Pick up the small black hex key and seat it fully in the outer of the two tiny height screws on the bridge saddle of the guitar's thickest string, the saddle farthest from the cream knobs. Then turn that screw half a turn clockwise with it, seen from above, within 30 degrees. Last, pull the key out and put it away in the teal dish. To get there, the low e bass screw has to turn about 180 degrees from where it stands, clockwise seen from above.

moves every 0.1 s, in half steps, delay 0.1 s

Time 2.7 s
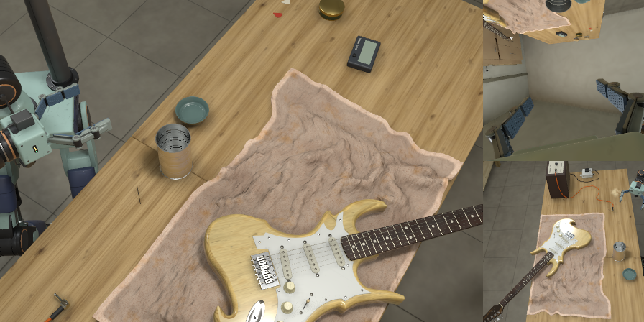C558 R425755440581507558442524578138e290750438

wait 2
R498496499496500499500
R496492499488502497500
R492488498482504497500e497480524
R490482497474504495500e497470534
R490476497468504495500e499466541
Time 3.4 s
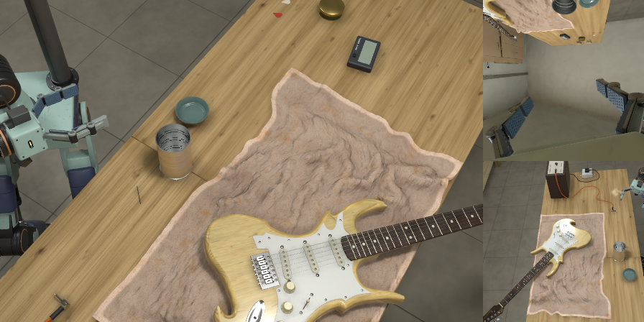C558 R424753440582511556444532576138e290748441

R490474497462504496500e500464546
R489472501454502495500e503456555
R489472503449500496500e508450562
R492472506444500499500e514448570
R498474508439498502500e523446575
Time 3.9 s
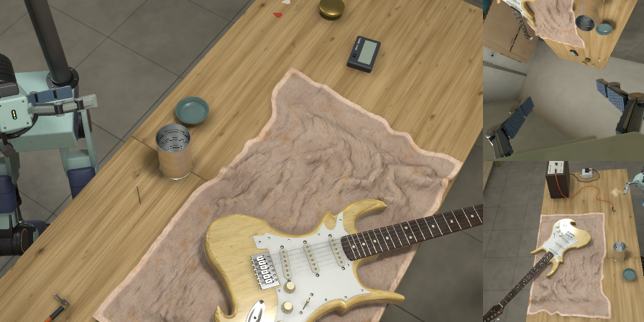C558 R421746440584530546447562557138e290737455

R503478511436494505500e532442579
R507486512436490507500e543442578
R513492512435486511500e551444578
R520502512435484517500e565446574
R528512510435480524500e578446569
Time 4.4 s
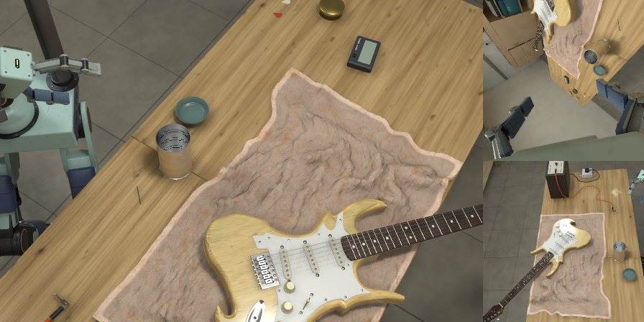C558 R423741443577558525439579507138e300721476

R533522507443474528500e588452558
R535532501446470531500e597456548
R538542496451466534500e602462537
R538552490459464536500e608468522
R538560483467460537500e607476505
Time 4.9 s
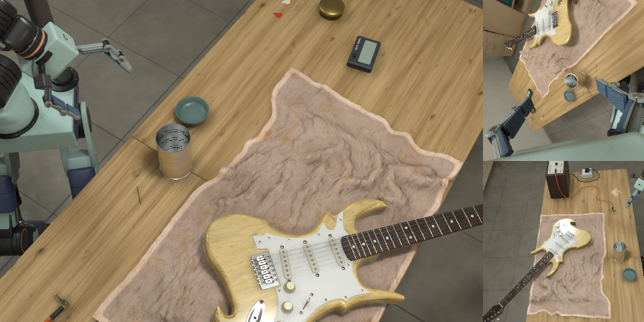C558 R432749443552585505426548452138e324709491

R533566480473456536500e607482490
R529572479482454536500e603490474
R523580477488448536500e597498458
R517588478494440538500
R506590485499436535500
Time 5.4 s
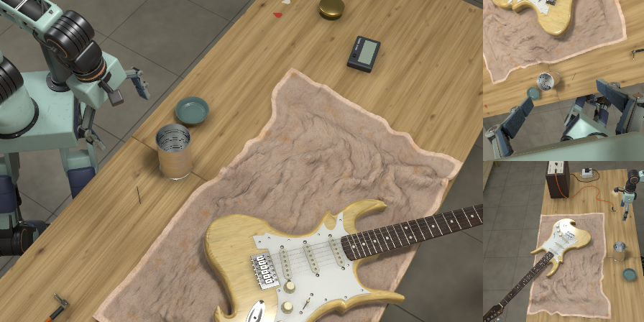C558 R440769438517598503447512416138e353705487

R497584495502434530500e558512441
R489580503507430527500e542514437
R482576503510424524500e537516433
R485566508513426520500e529518442
R482552514514430516500e523518448
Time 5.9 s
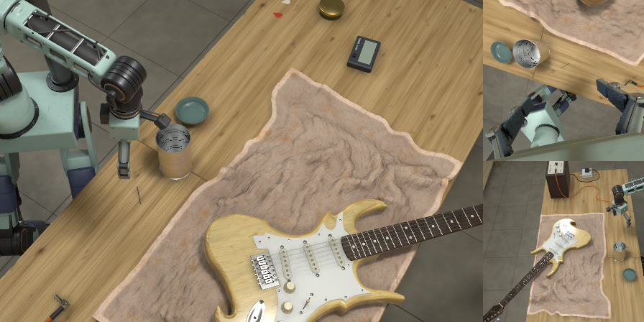C558 R438791437486599509507510401138e369708470

R483546510515432514500e516520448
R486540506516438511500e511518451
R488532507517444507500e506518454
R490524506515448504500e503516457
R491518504513454504500e500516463
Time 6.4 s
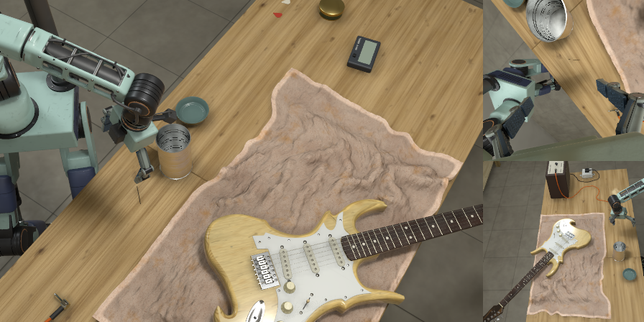C558 R434802439470595510559527424138e373713456

R493514502512462501500e499514466
R496510501510468501500e497512472
R496506499508474500500e498510479
R498506501506480500500
R500504500504488499500
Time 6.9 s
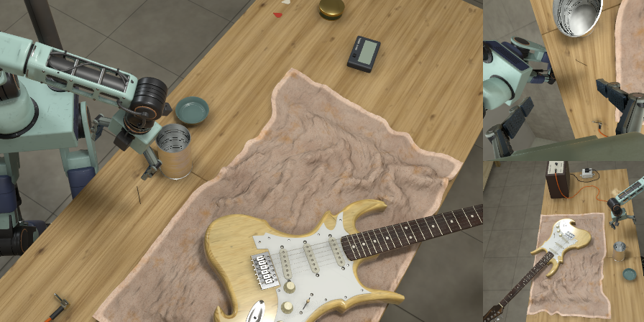C558 R432805439466593509580534450138e373717448

R502502501502494501500
R500500500500498500500
hold
hold
hold
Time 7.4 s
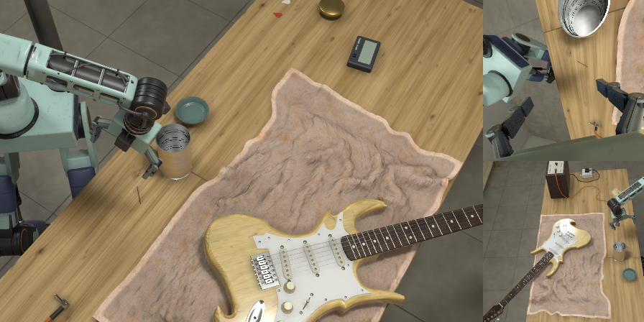C558 R432805439465593508582534454138e373717447

R509514507493486496474e499498504
R515530513486474490460
R517536515482468489460
R513536512481468486460
R511538511483468487460
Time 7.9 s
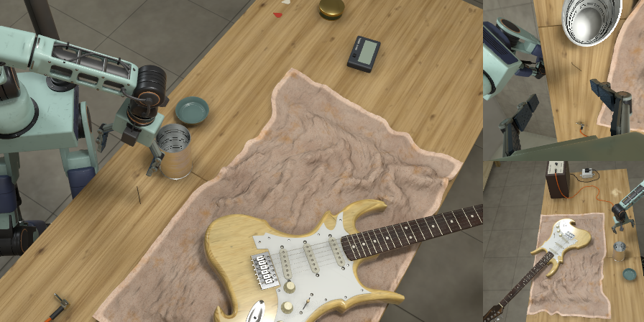C558 R435812442471596492591525467112e373716450

R509538511483468487460
R508540508483468487460
R504540507483470487460
R502540507483470487460
R502540507482468489469
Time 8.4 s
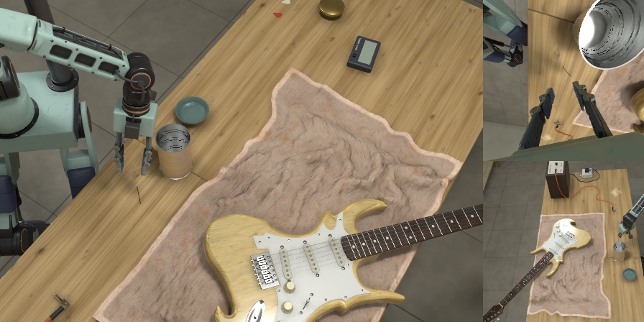C558 R437823444488595470599510493040e371712458

R502540507482468489500
R501542504483470487500
R499538504485472487500
R497532503486474490500
R497520503491484493500
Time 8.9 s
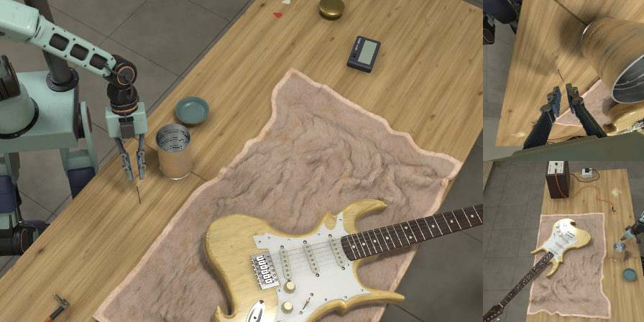C558 R437834445510588454597501523016e371709466

R499506502499494498500
hold
R500500500
hold
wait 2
R498512499
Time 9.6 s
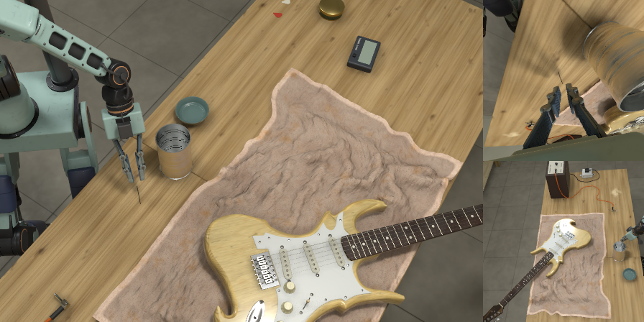C558 R437835446513588453597500526016e370709467

R496524499
R497532497500502500500
R498534499
R498538499500502500500
R498534499e532522467
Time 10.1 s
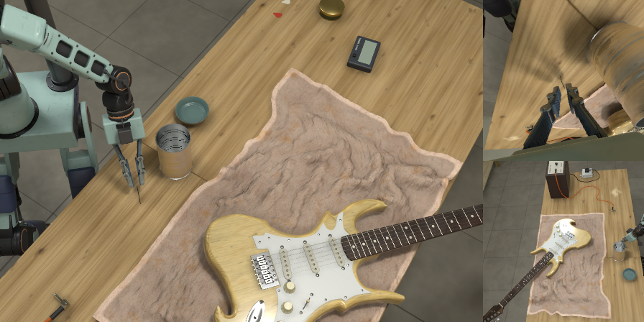C558 R437842445512588453597500525016e376712461

R498530499500502500500
R500526500
R500520500
R500512500
R500512500
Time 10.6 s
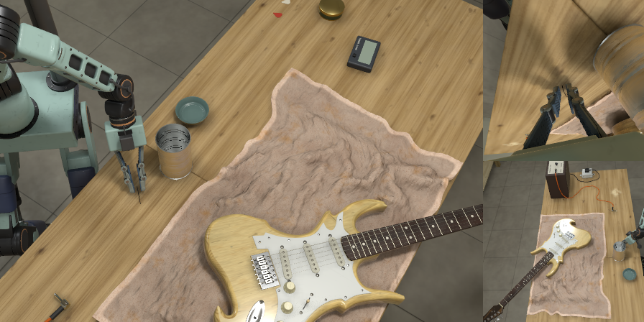C558 R436848445512587453597500524016e382716455

hold
hold
R500508500502500501495
R500502500502500501492
R500502500502500501492
R500500500501500498491
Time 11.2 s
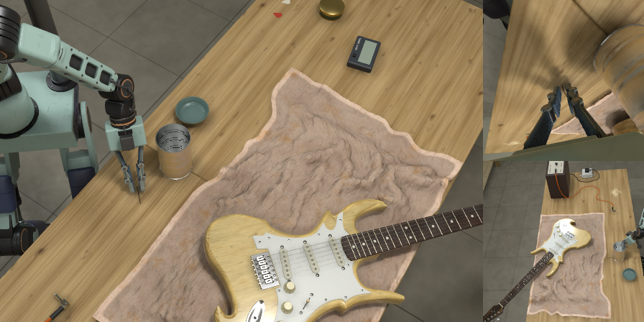C558 R436849445511587453597501524006e383717455

R500500500
hold
hold
hold
hold
R499484498
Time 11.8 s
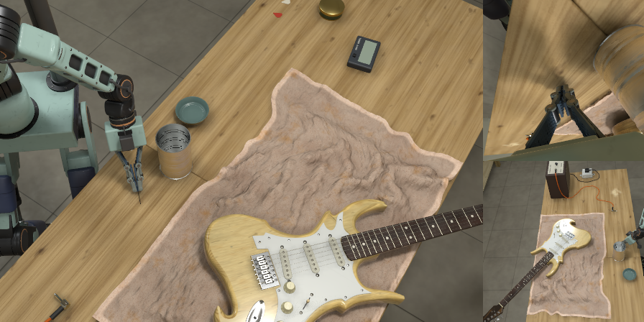C558 R436849445512587453597500524001e382716455

R499466496502502499500
R505448491510512494500
R514438485517520490500
R525432478522526489500
R533432472524526488500
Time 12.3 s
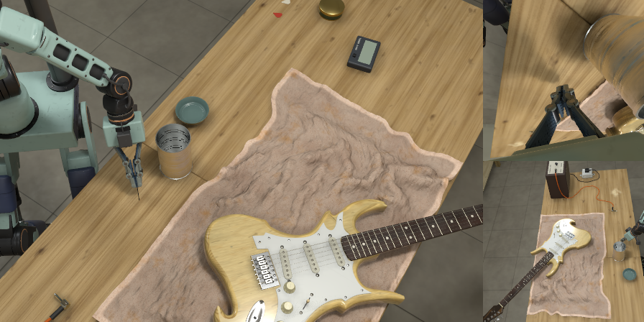C558 R438838443512590458599494516001e371711462

R541438466524526488500
R544444462522526487500
R548452461522526487500
R551454458522526487500
R553460457522526487500
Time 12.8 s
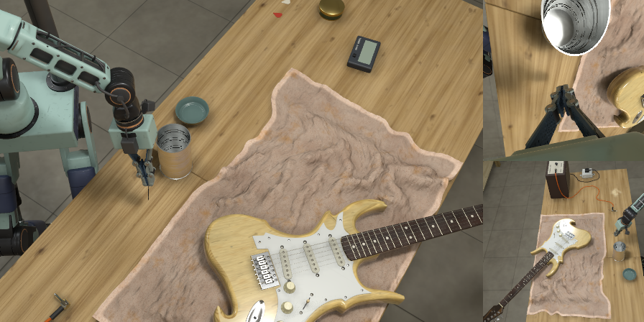C558 R448822434514596475598483488001e364710459

R556464455521526485500
R558468454521526485500
R558472456522526487500
R560476456522526487500
R560480456522526487500e519540445
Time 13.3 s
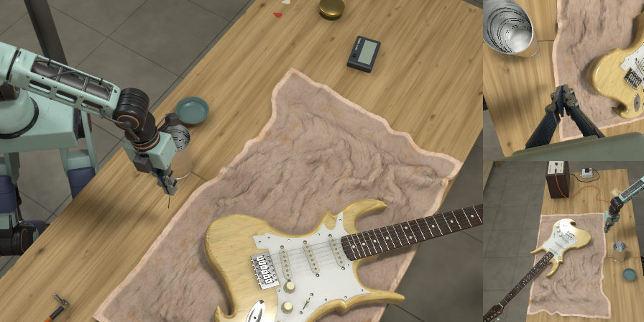C558 R463812422522597492589477461001e367717444

R560480456520526487500
R558484454520526487500
R560486456523526486500
R560488454523528486500
R558492456520526487500
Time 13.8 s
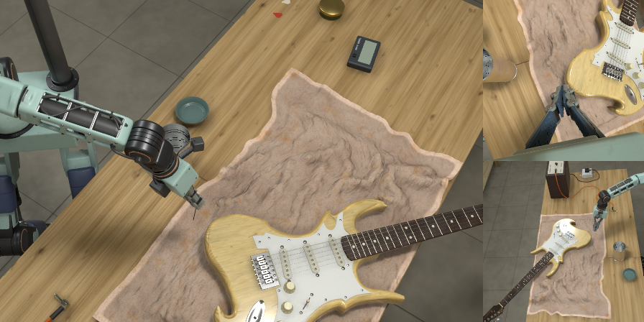C558 R480807410533594505573478436001e374729431

R559492458521526485500
R560496456523528486500
R557498458523526486500
R557502460520526487500
R557506458520528487500
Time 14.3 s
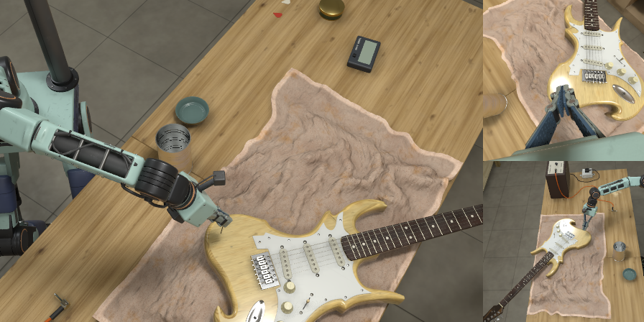C558 R496806398546587515553487416001e383741423

R558508462522526487500
R556512464523526486500
R554518469520524487500
R549520474515522490500
R537522485508512494500
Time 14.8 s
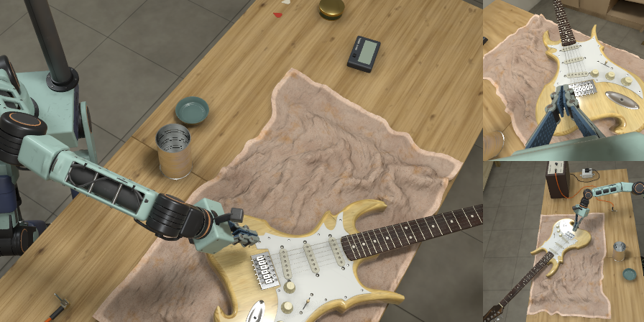C558 R511809388560578519530500405001e393755418

R524518496
R511510499
R504504499
R502500499
hold
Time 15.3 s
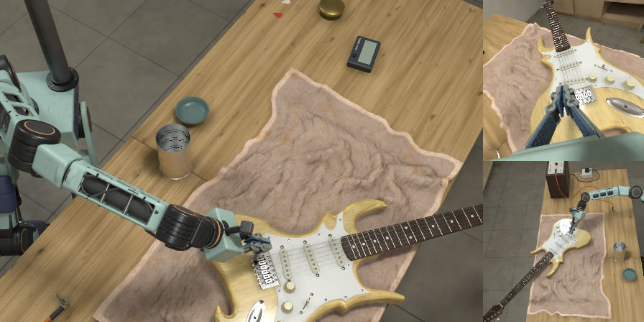C558 R517813386563575519525503403001e397761418

hold
R500500500
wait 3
R498508499
R498516499498500501500
R500516500
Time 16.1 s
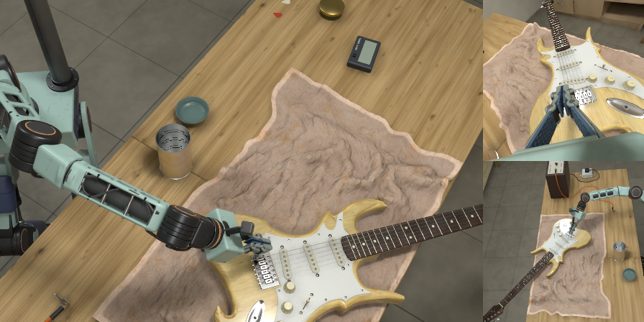C558 R517814386563576518525503403001e398761418

R503510503
R503508503
R504506501
R504506501
R502506501
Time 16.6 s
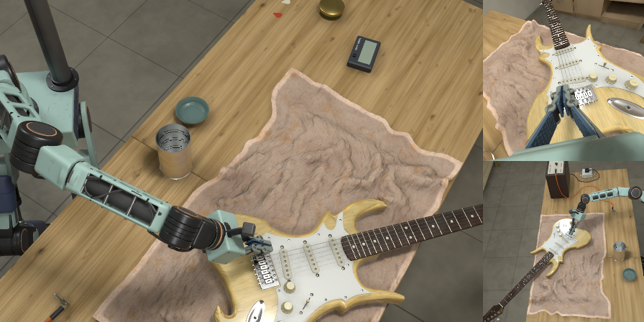C558 R518816387562576518525502403001e398762418

hold
hold
R500506500
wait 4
R499508502499512502500
R499508502498522501500
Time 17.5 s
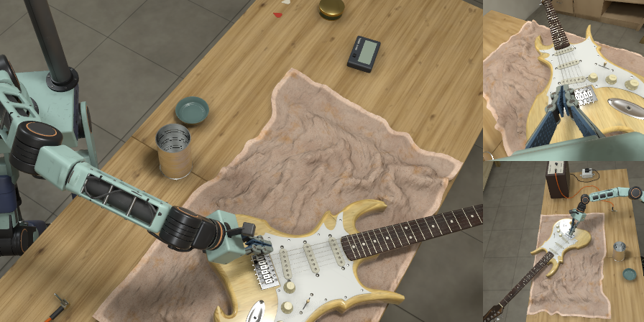C558 R518816387563576515522502402001e397760418

R501508504498530501500
R501508504499534502500
R501510504499536502500
R501510504499536502500
R501512504499538502500
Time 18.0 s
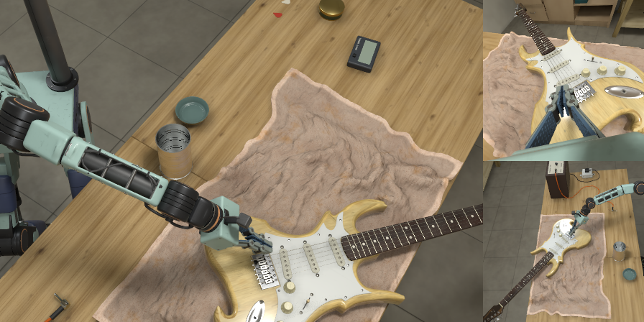C558 R518816387565576493491499400001e394745426

R501512504499538504500
R501514504499536504500
R501514504499536504500
R501516504499538502500
R501516504499538502500
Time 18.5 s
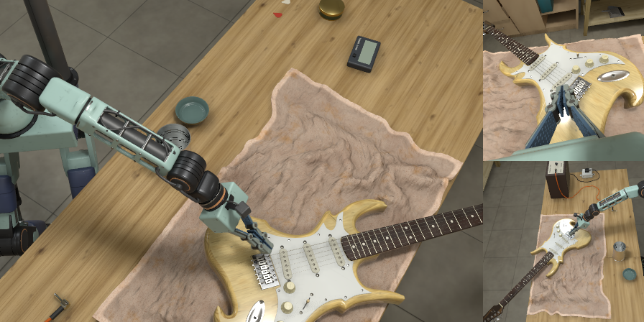C558 R518816387560575472461497408001e400736439

R501516504499538502500e544496566
R501518504499538504500
R501518504501538504500
R501518504501538502500
R501520502499538502500
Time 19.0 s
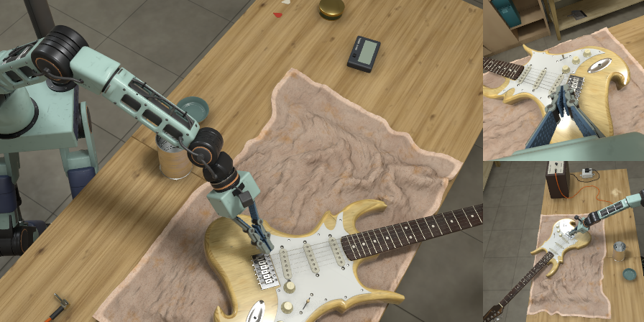C558 R518816388546574451432495427001e411735457

R501520502499538502500
R501520502499538502500
R501520502499536502500
R501520502499536502500
R501520502499536502500
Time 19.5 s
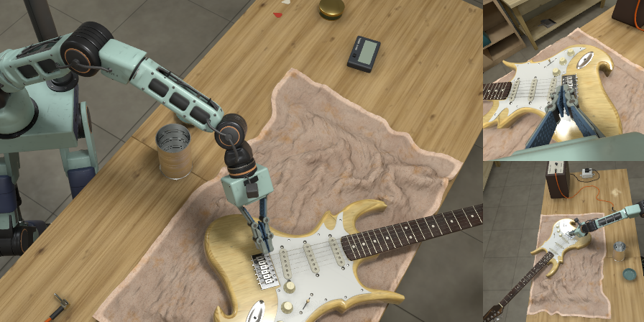C558 R518815388527572436411493455001e422742469

R501520502501534502500
R501520502502528501500
R499520502502516501500
R499520502
hold
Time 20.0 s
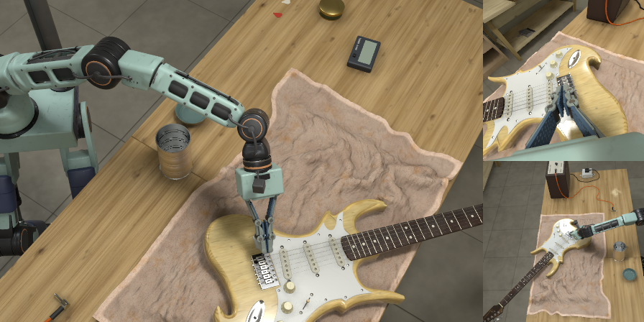C558 R519815388512571431403493476001e430755470

hold
R500506500
R500494500
R500490500504490501500
R499488502502478501500
R498492499502470499500
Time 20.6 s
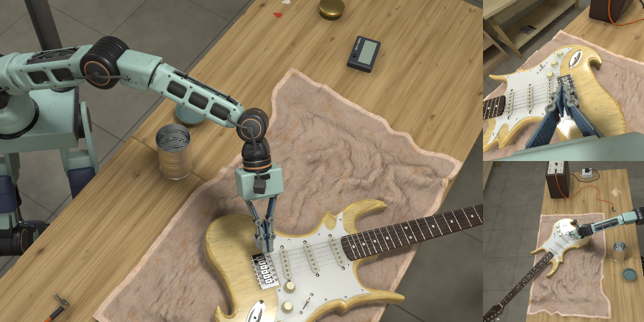C558 R519814388515573433404493471001e429754470

R500498500502466499500
R498498499502464499500
R498498501504462499500
R498500499504462501500
R498500499504464501500
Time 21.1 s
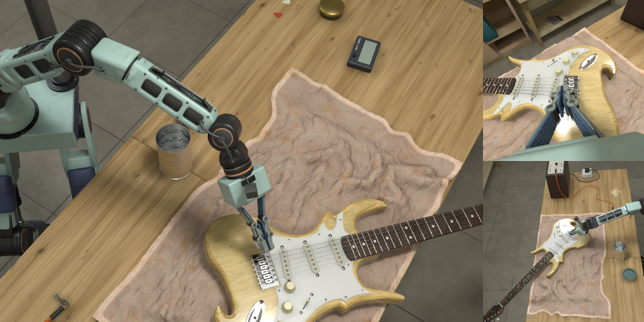C558 R518813388536574443419494442001e419739467

R498502499504464499500
R499500498504464499500
R499500498502464499500
R499500498502462499500
R499500498504462499500
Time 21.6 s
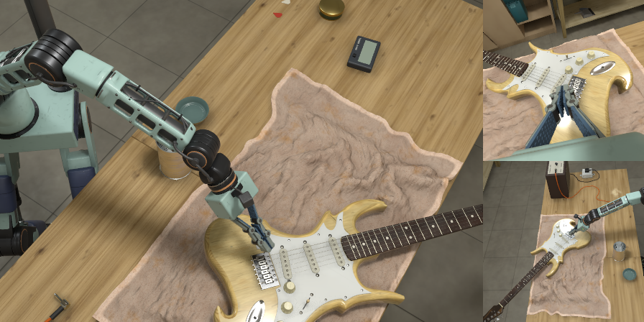C558 R518814388554575462446496416001e406733451

R499498496504462501500
R499500498502464501500
R499500498502462499500
R499500496504462499500
R499500496504462499500
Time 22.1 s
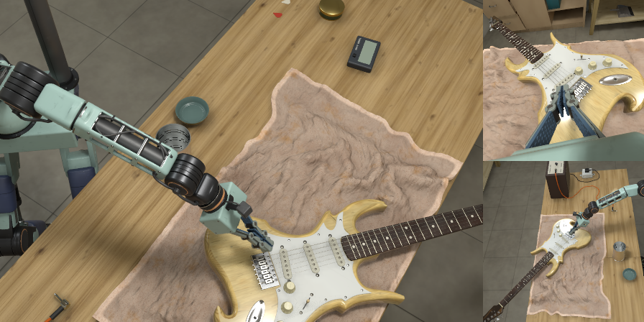C558 R518814387562576482474498403001e398737436

R501502498502462499500
R501500498502462499500
R499502496502464499500
R499504496502466499500
R501506498502468499500
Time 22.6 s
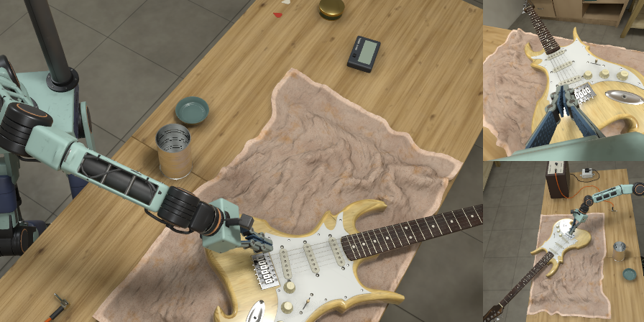C558 R517814387564576506509501400001e394751422

R501508498502472501500
hold
R500502500500496500500
hold
hold
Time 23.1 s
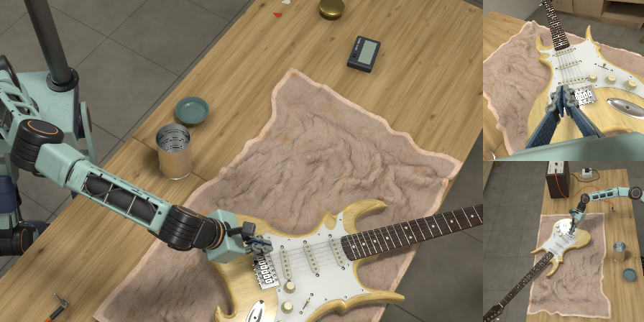C558 R518815386562576518525502403001e398761419

R502502501
R502506501
R502508501
R500508500
R500506500
R500508500
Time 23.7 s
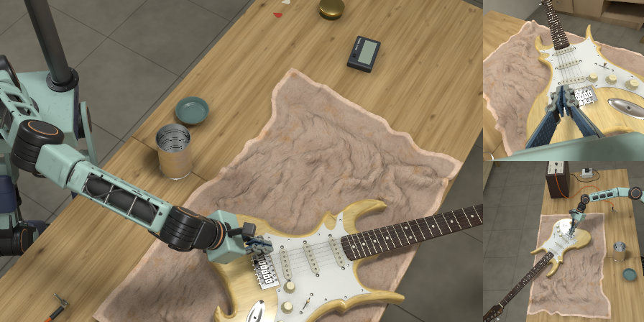C558 R518816387563576518525502403001e399761419

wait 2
R500506500499510502500
R499506502498522501500
R499506502498530501500
R501506502499534502500
R501508504499536502500
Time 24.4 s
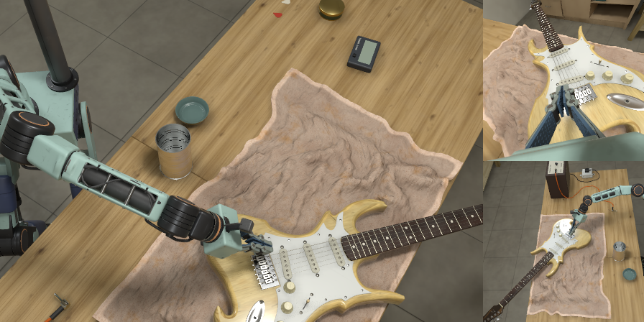C558 R518816387565576507511500401001e395754420

R501508504498536501500
R501508504497538503500
R501508504499536504500
R501510504499536502500
R501510504499538502500
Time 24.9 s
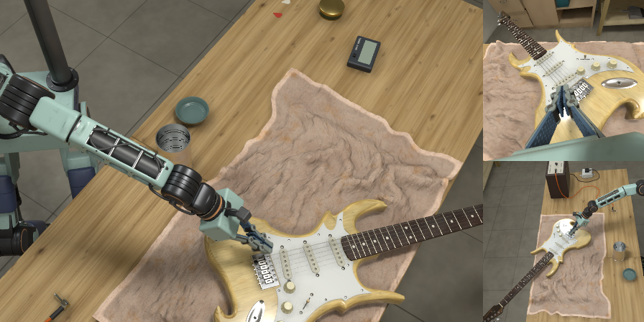C558 R518816387563576483477498403001e396740433

R501510504499538504500
R501510504499536504500
R501512504499538502500
R501512504499538502500
R501512502499536502500
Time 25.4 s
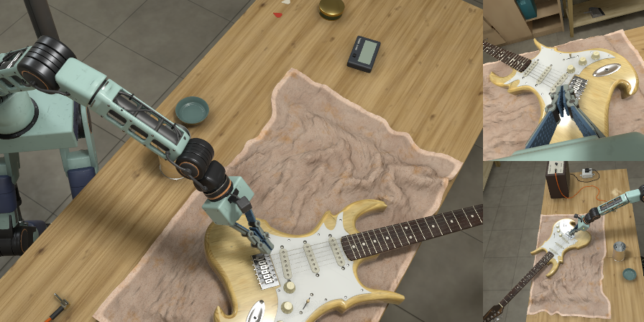C558 R518816387554575461445496417001e407734452

R501512502499536502500
R501512502499538502500
R503512503499538502500
R501512502499538502500
R501512502499538502500e540542521
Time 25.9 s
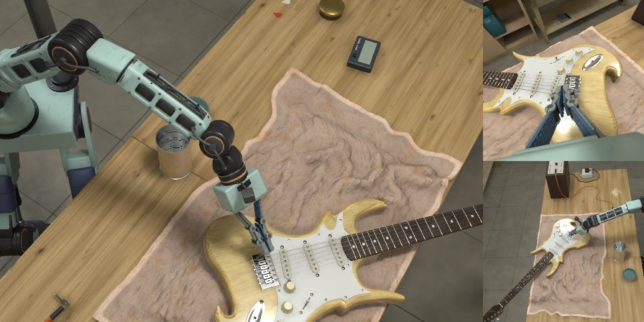C558 R518815388535574442418495443001e420740468

R501510502499538502500
R501510502499536502500
R501510502498532501500
R501510502498526501500
R501510502500516500500
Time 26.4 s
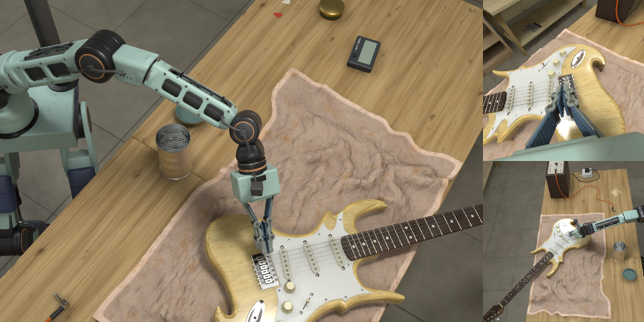C558 R519815388516572433405493470001e428751471

hold
hold
hold
Re497502487
Re494500478
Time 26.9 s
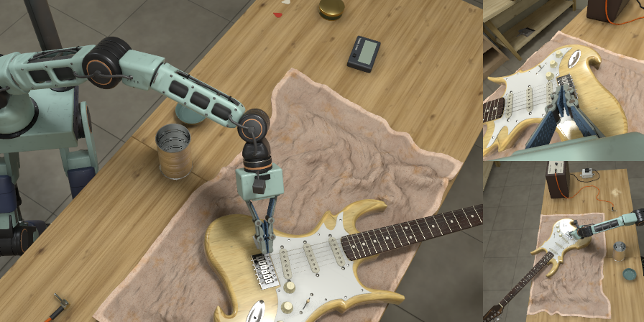C558 R519815388512572431403493476001e431755471

Re493498473
Re493498473
Re493500473
Re493502471
Re493504471
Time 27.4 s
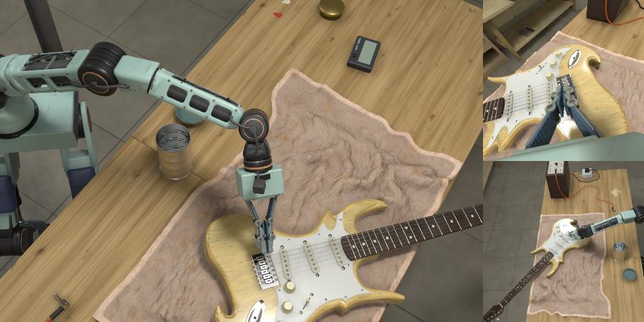C558 R519815388512571431403493476001e428754465

R500506500
R500498500e496502484
R499488502
R500476508
R497466520504502499500
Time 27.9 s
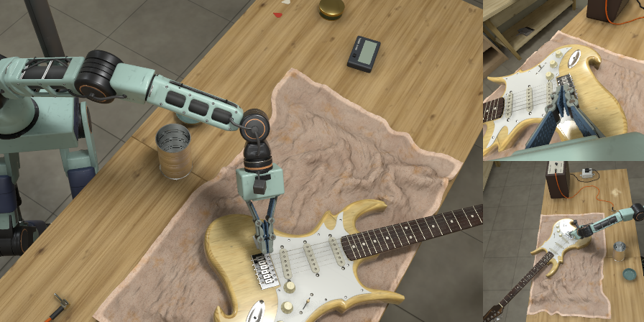C558 R519815388511572432403493476001e427755460

R492466535509508496500
R486468552516514494500
R478470571523520492500
R472476579527522491500
R468484585528524489500
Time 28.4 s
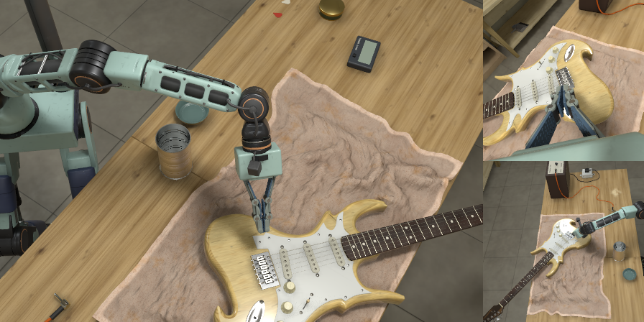C558 R515805402509580441401501487001e423746463

R465488588528524489500
R465492588530522490500
R465496588530522490500
R463500589529524492500
R460502591529524492500
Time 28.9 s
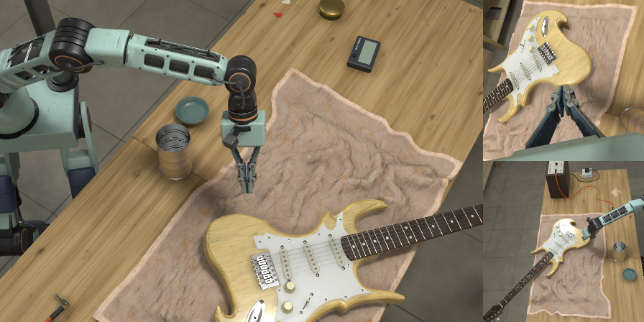C558 R507803423508591459401512508001e415735466

R459504588530524490500
R457506588530524490500
R458508590528522489500
R458512592528522489500
R457514590527522491500
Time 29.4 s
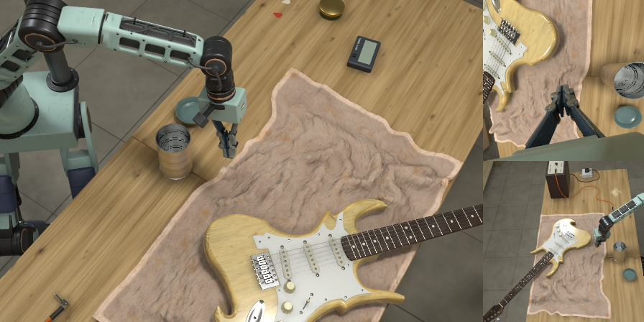C558 R496805447512598482407517533001e402723469

R457518590529522492500
R457520590530522490500
R453522589530524490500
R452526591528522489500
R455532589527522491500
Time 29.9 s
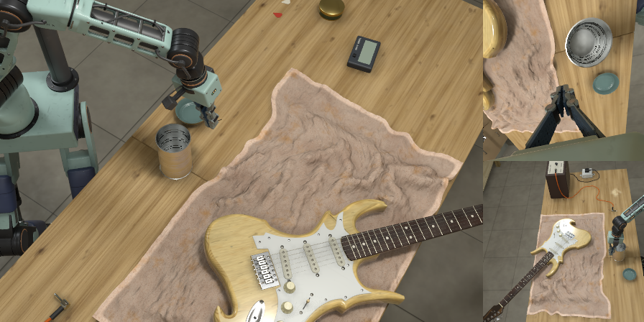C558 R485810472521598504419515556001e387713473

R456536585527522491500e458484503
R455542581527520491500e462488494
R454550575525520490500e472492496
R458558569525520490500e484496498
R467562551523516492500e501502488
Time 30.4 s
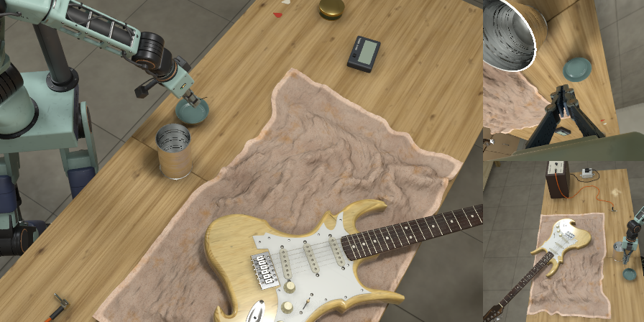C558 R472821495533592522433506574001e376709475

R474560534516512494500e516508473
R485550517509506496500e523512471
R492534506502502499500e520510481
R496516501
hold
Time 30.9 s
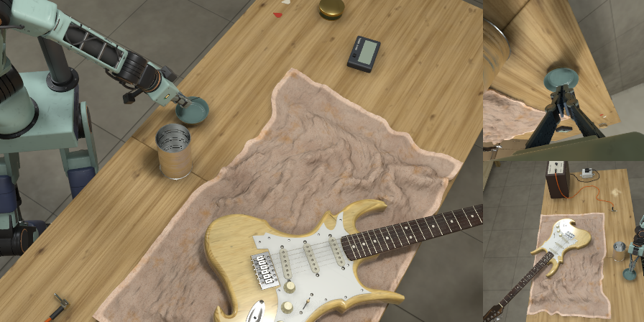C558 R466835503541586530441500581001e379711470

R500500500
hold
R502504501
R502514499
R504526495
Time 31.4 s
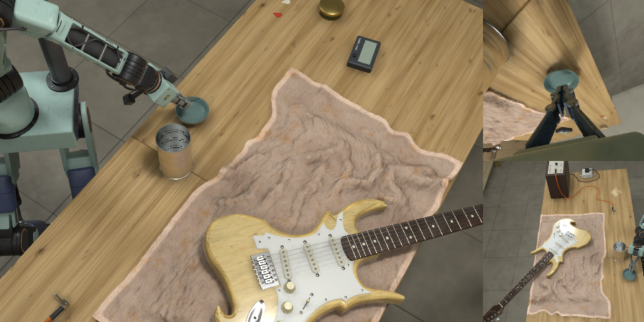C558 R466836503540587529441500581001e380711470

R504534495
R501536496
R501534498
R500528500
R500520500
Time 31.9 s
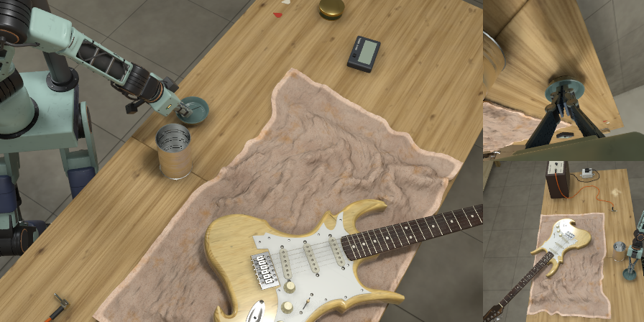C558 R467846502540587530441500581001e388716464

R500512500
hold
hold
R500500500
R500500500500500500510
R500498500500500500504
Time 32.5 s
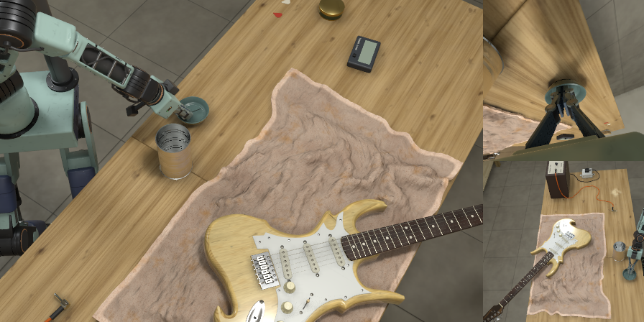C558 R467847502540587529441500581001e389717463

R500496500
R500486500
R500472500500500500509
R498452499
R497438497500500500540
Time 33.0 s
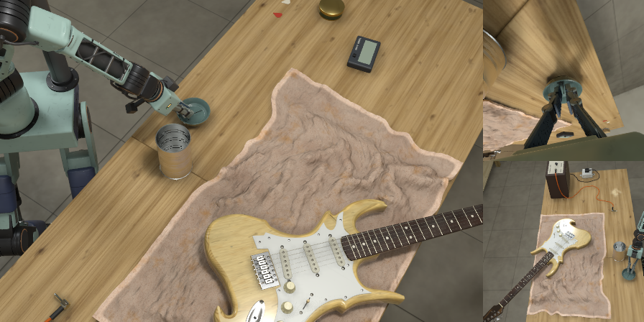C558 R467841502541587529441500581019e384713467

R493420494500500500540
R491414493502500501540e429470545
R495440496500500500536e453484518
Re485498487
Re499506473
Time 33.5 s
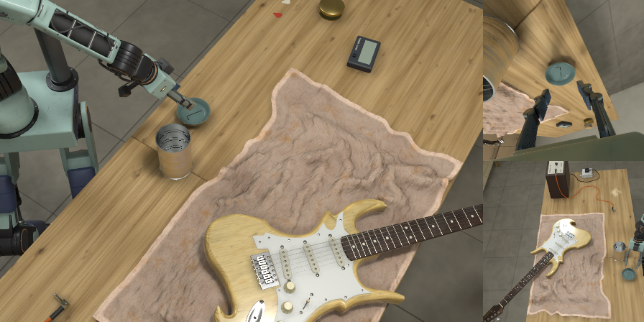C558 R465825501541587529441501581072e370707475

R500500500502500501500e502506471
Re500506471
Re500506469
Re500508469
R499480498500500500537
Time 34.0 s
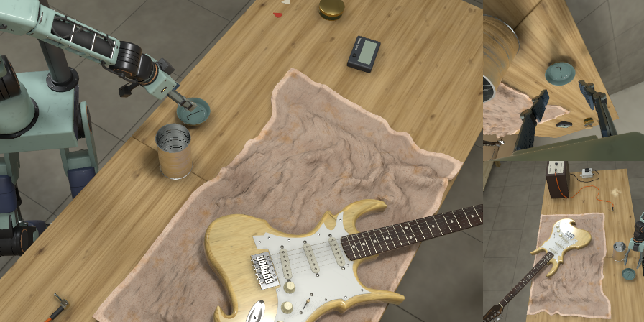C558 R465825501540587529441500581074e370709467

R492446492e455488514
R486430490
R486442490
R491462495e469494516
R496482499e486498498
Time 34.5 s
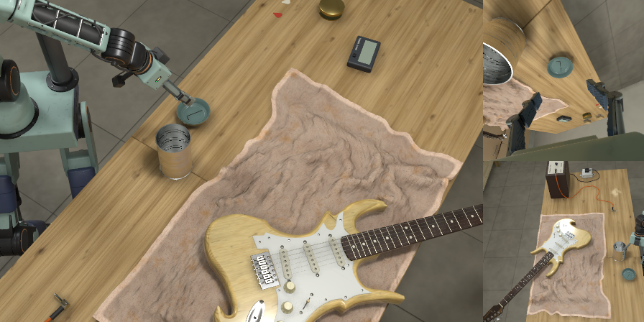C558 R463811499540587529441500581111e359706472

Re497500495
hold
hold
hold
hold
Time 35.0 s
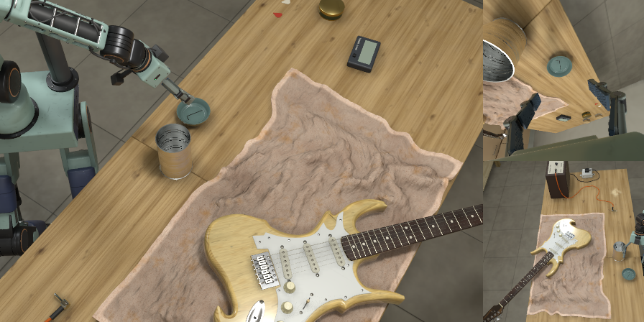C558 R463811499540587529441500581111e359706472

hold
hold
hold
hold
hold
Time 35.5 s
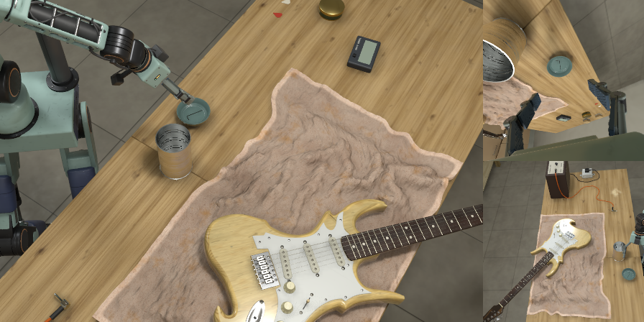C558 R463811499540587529441500581111e359706472

done
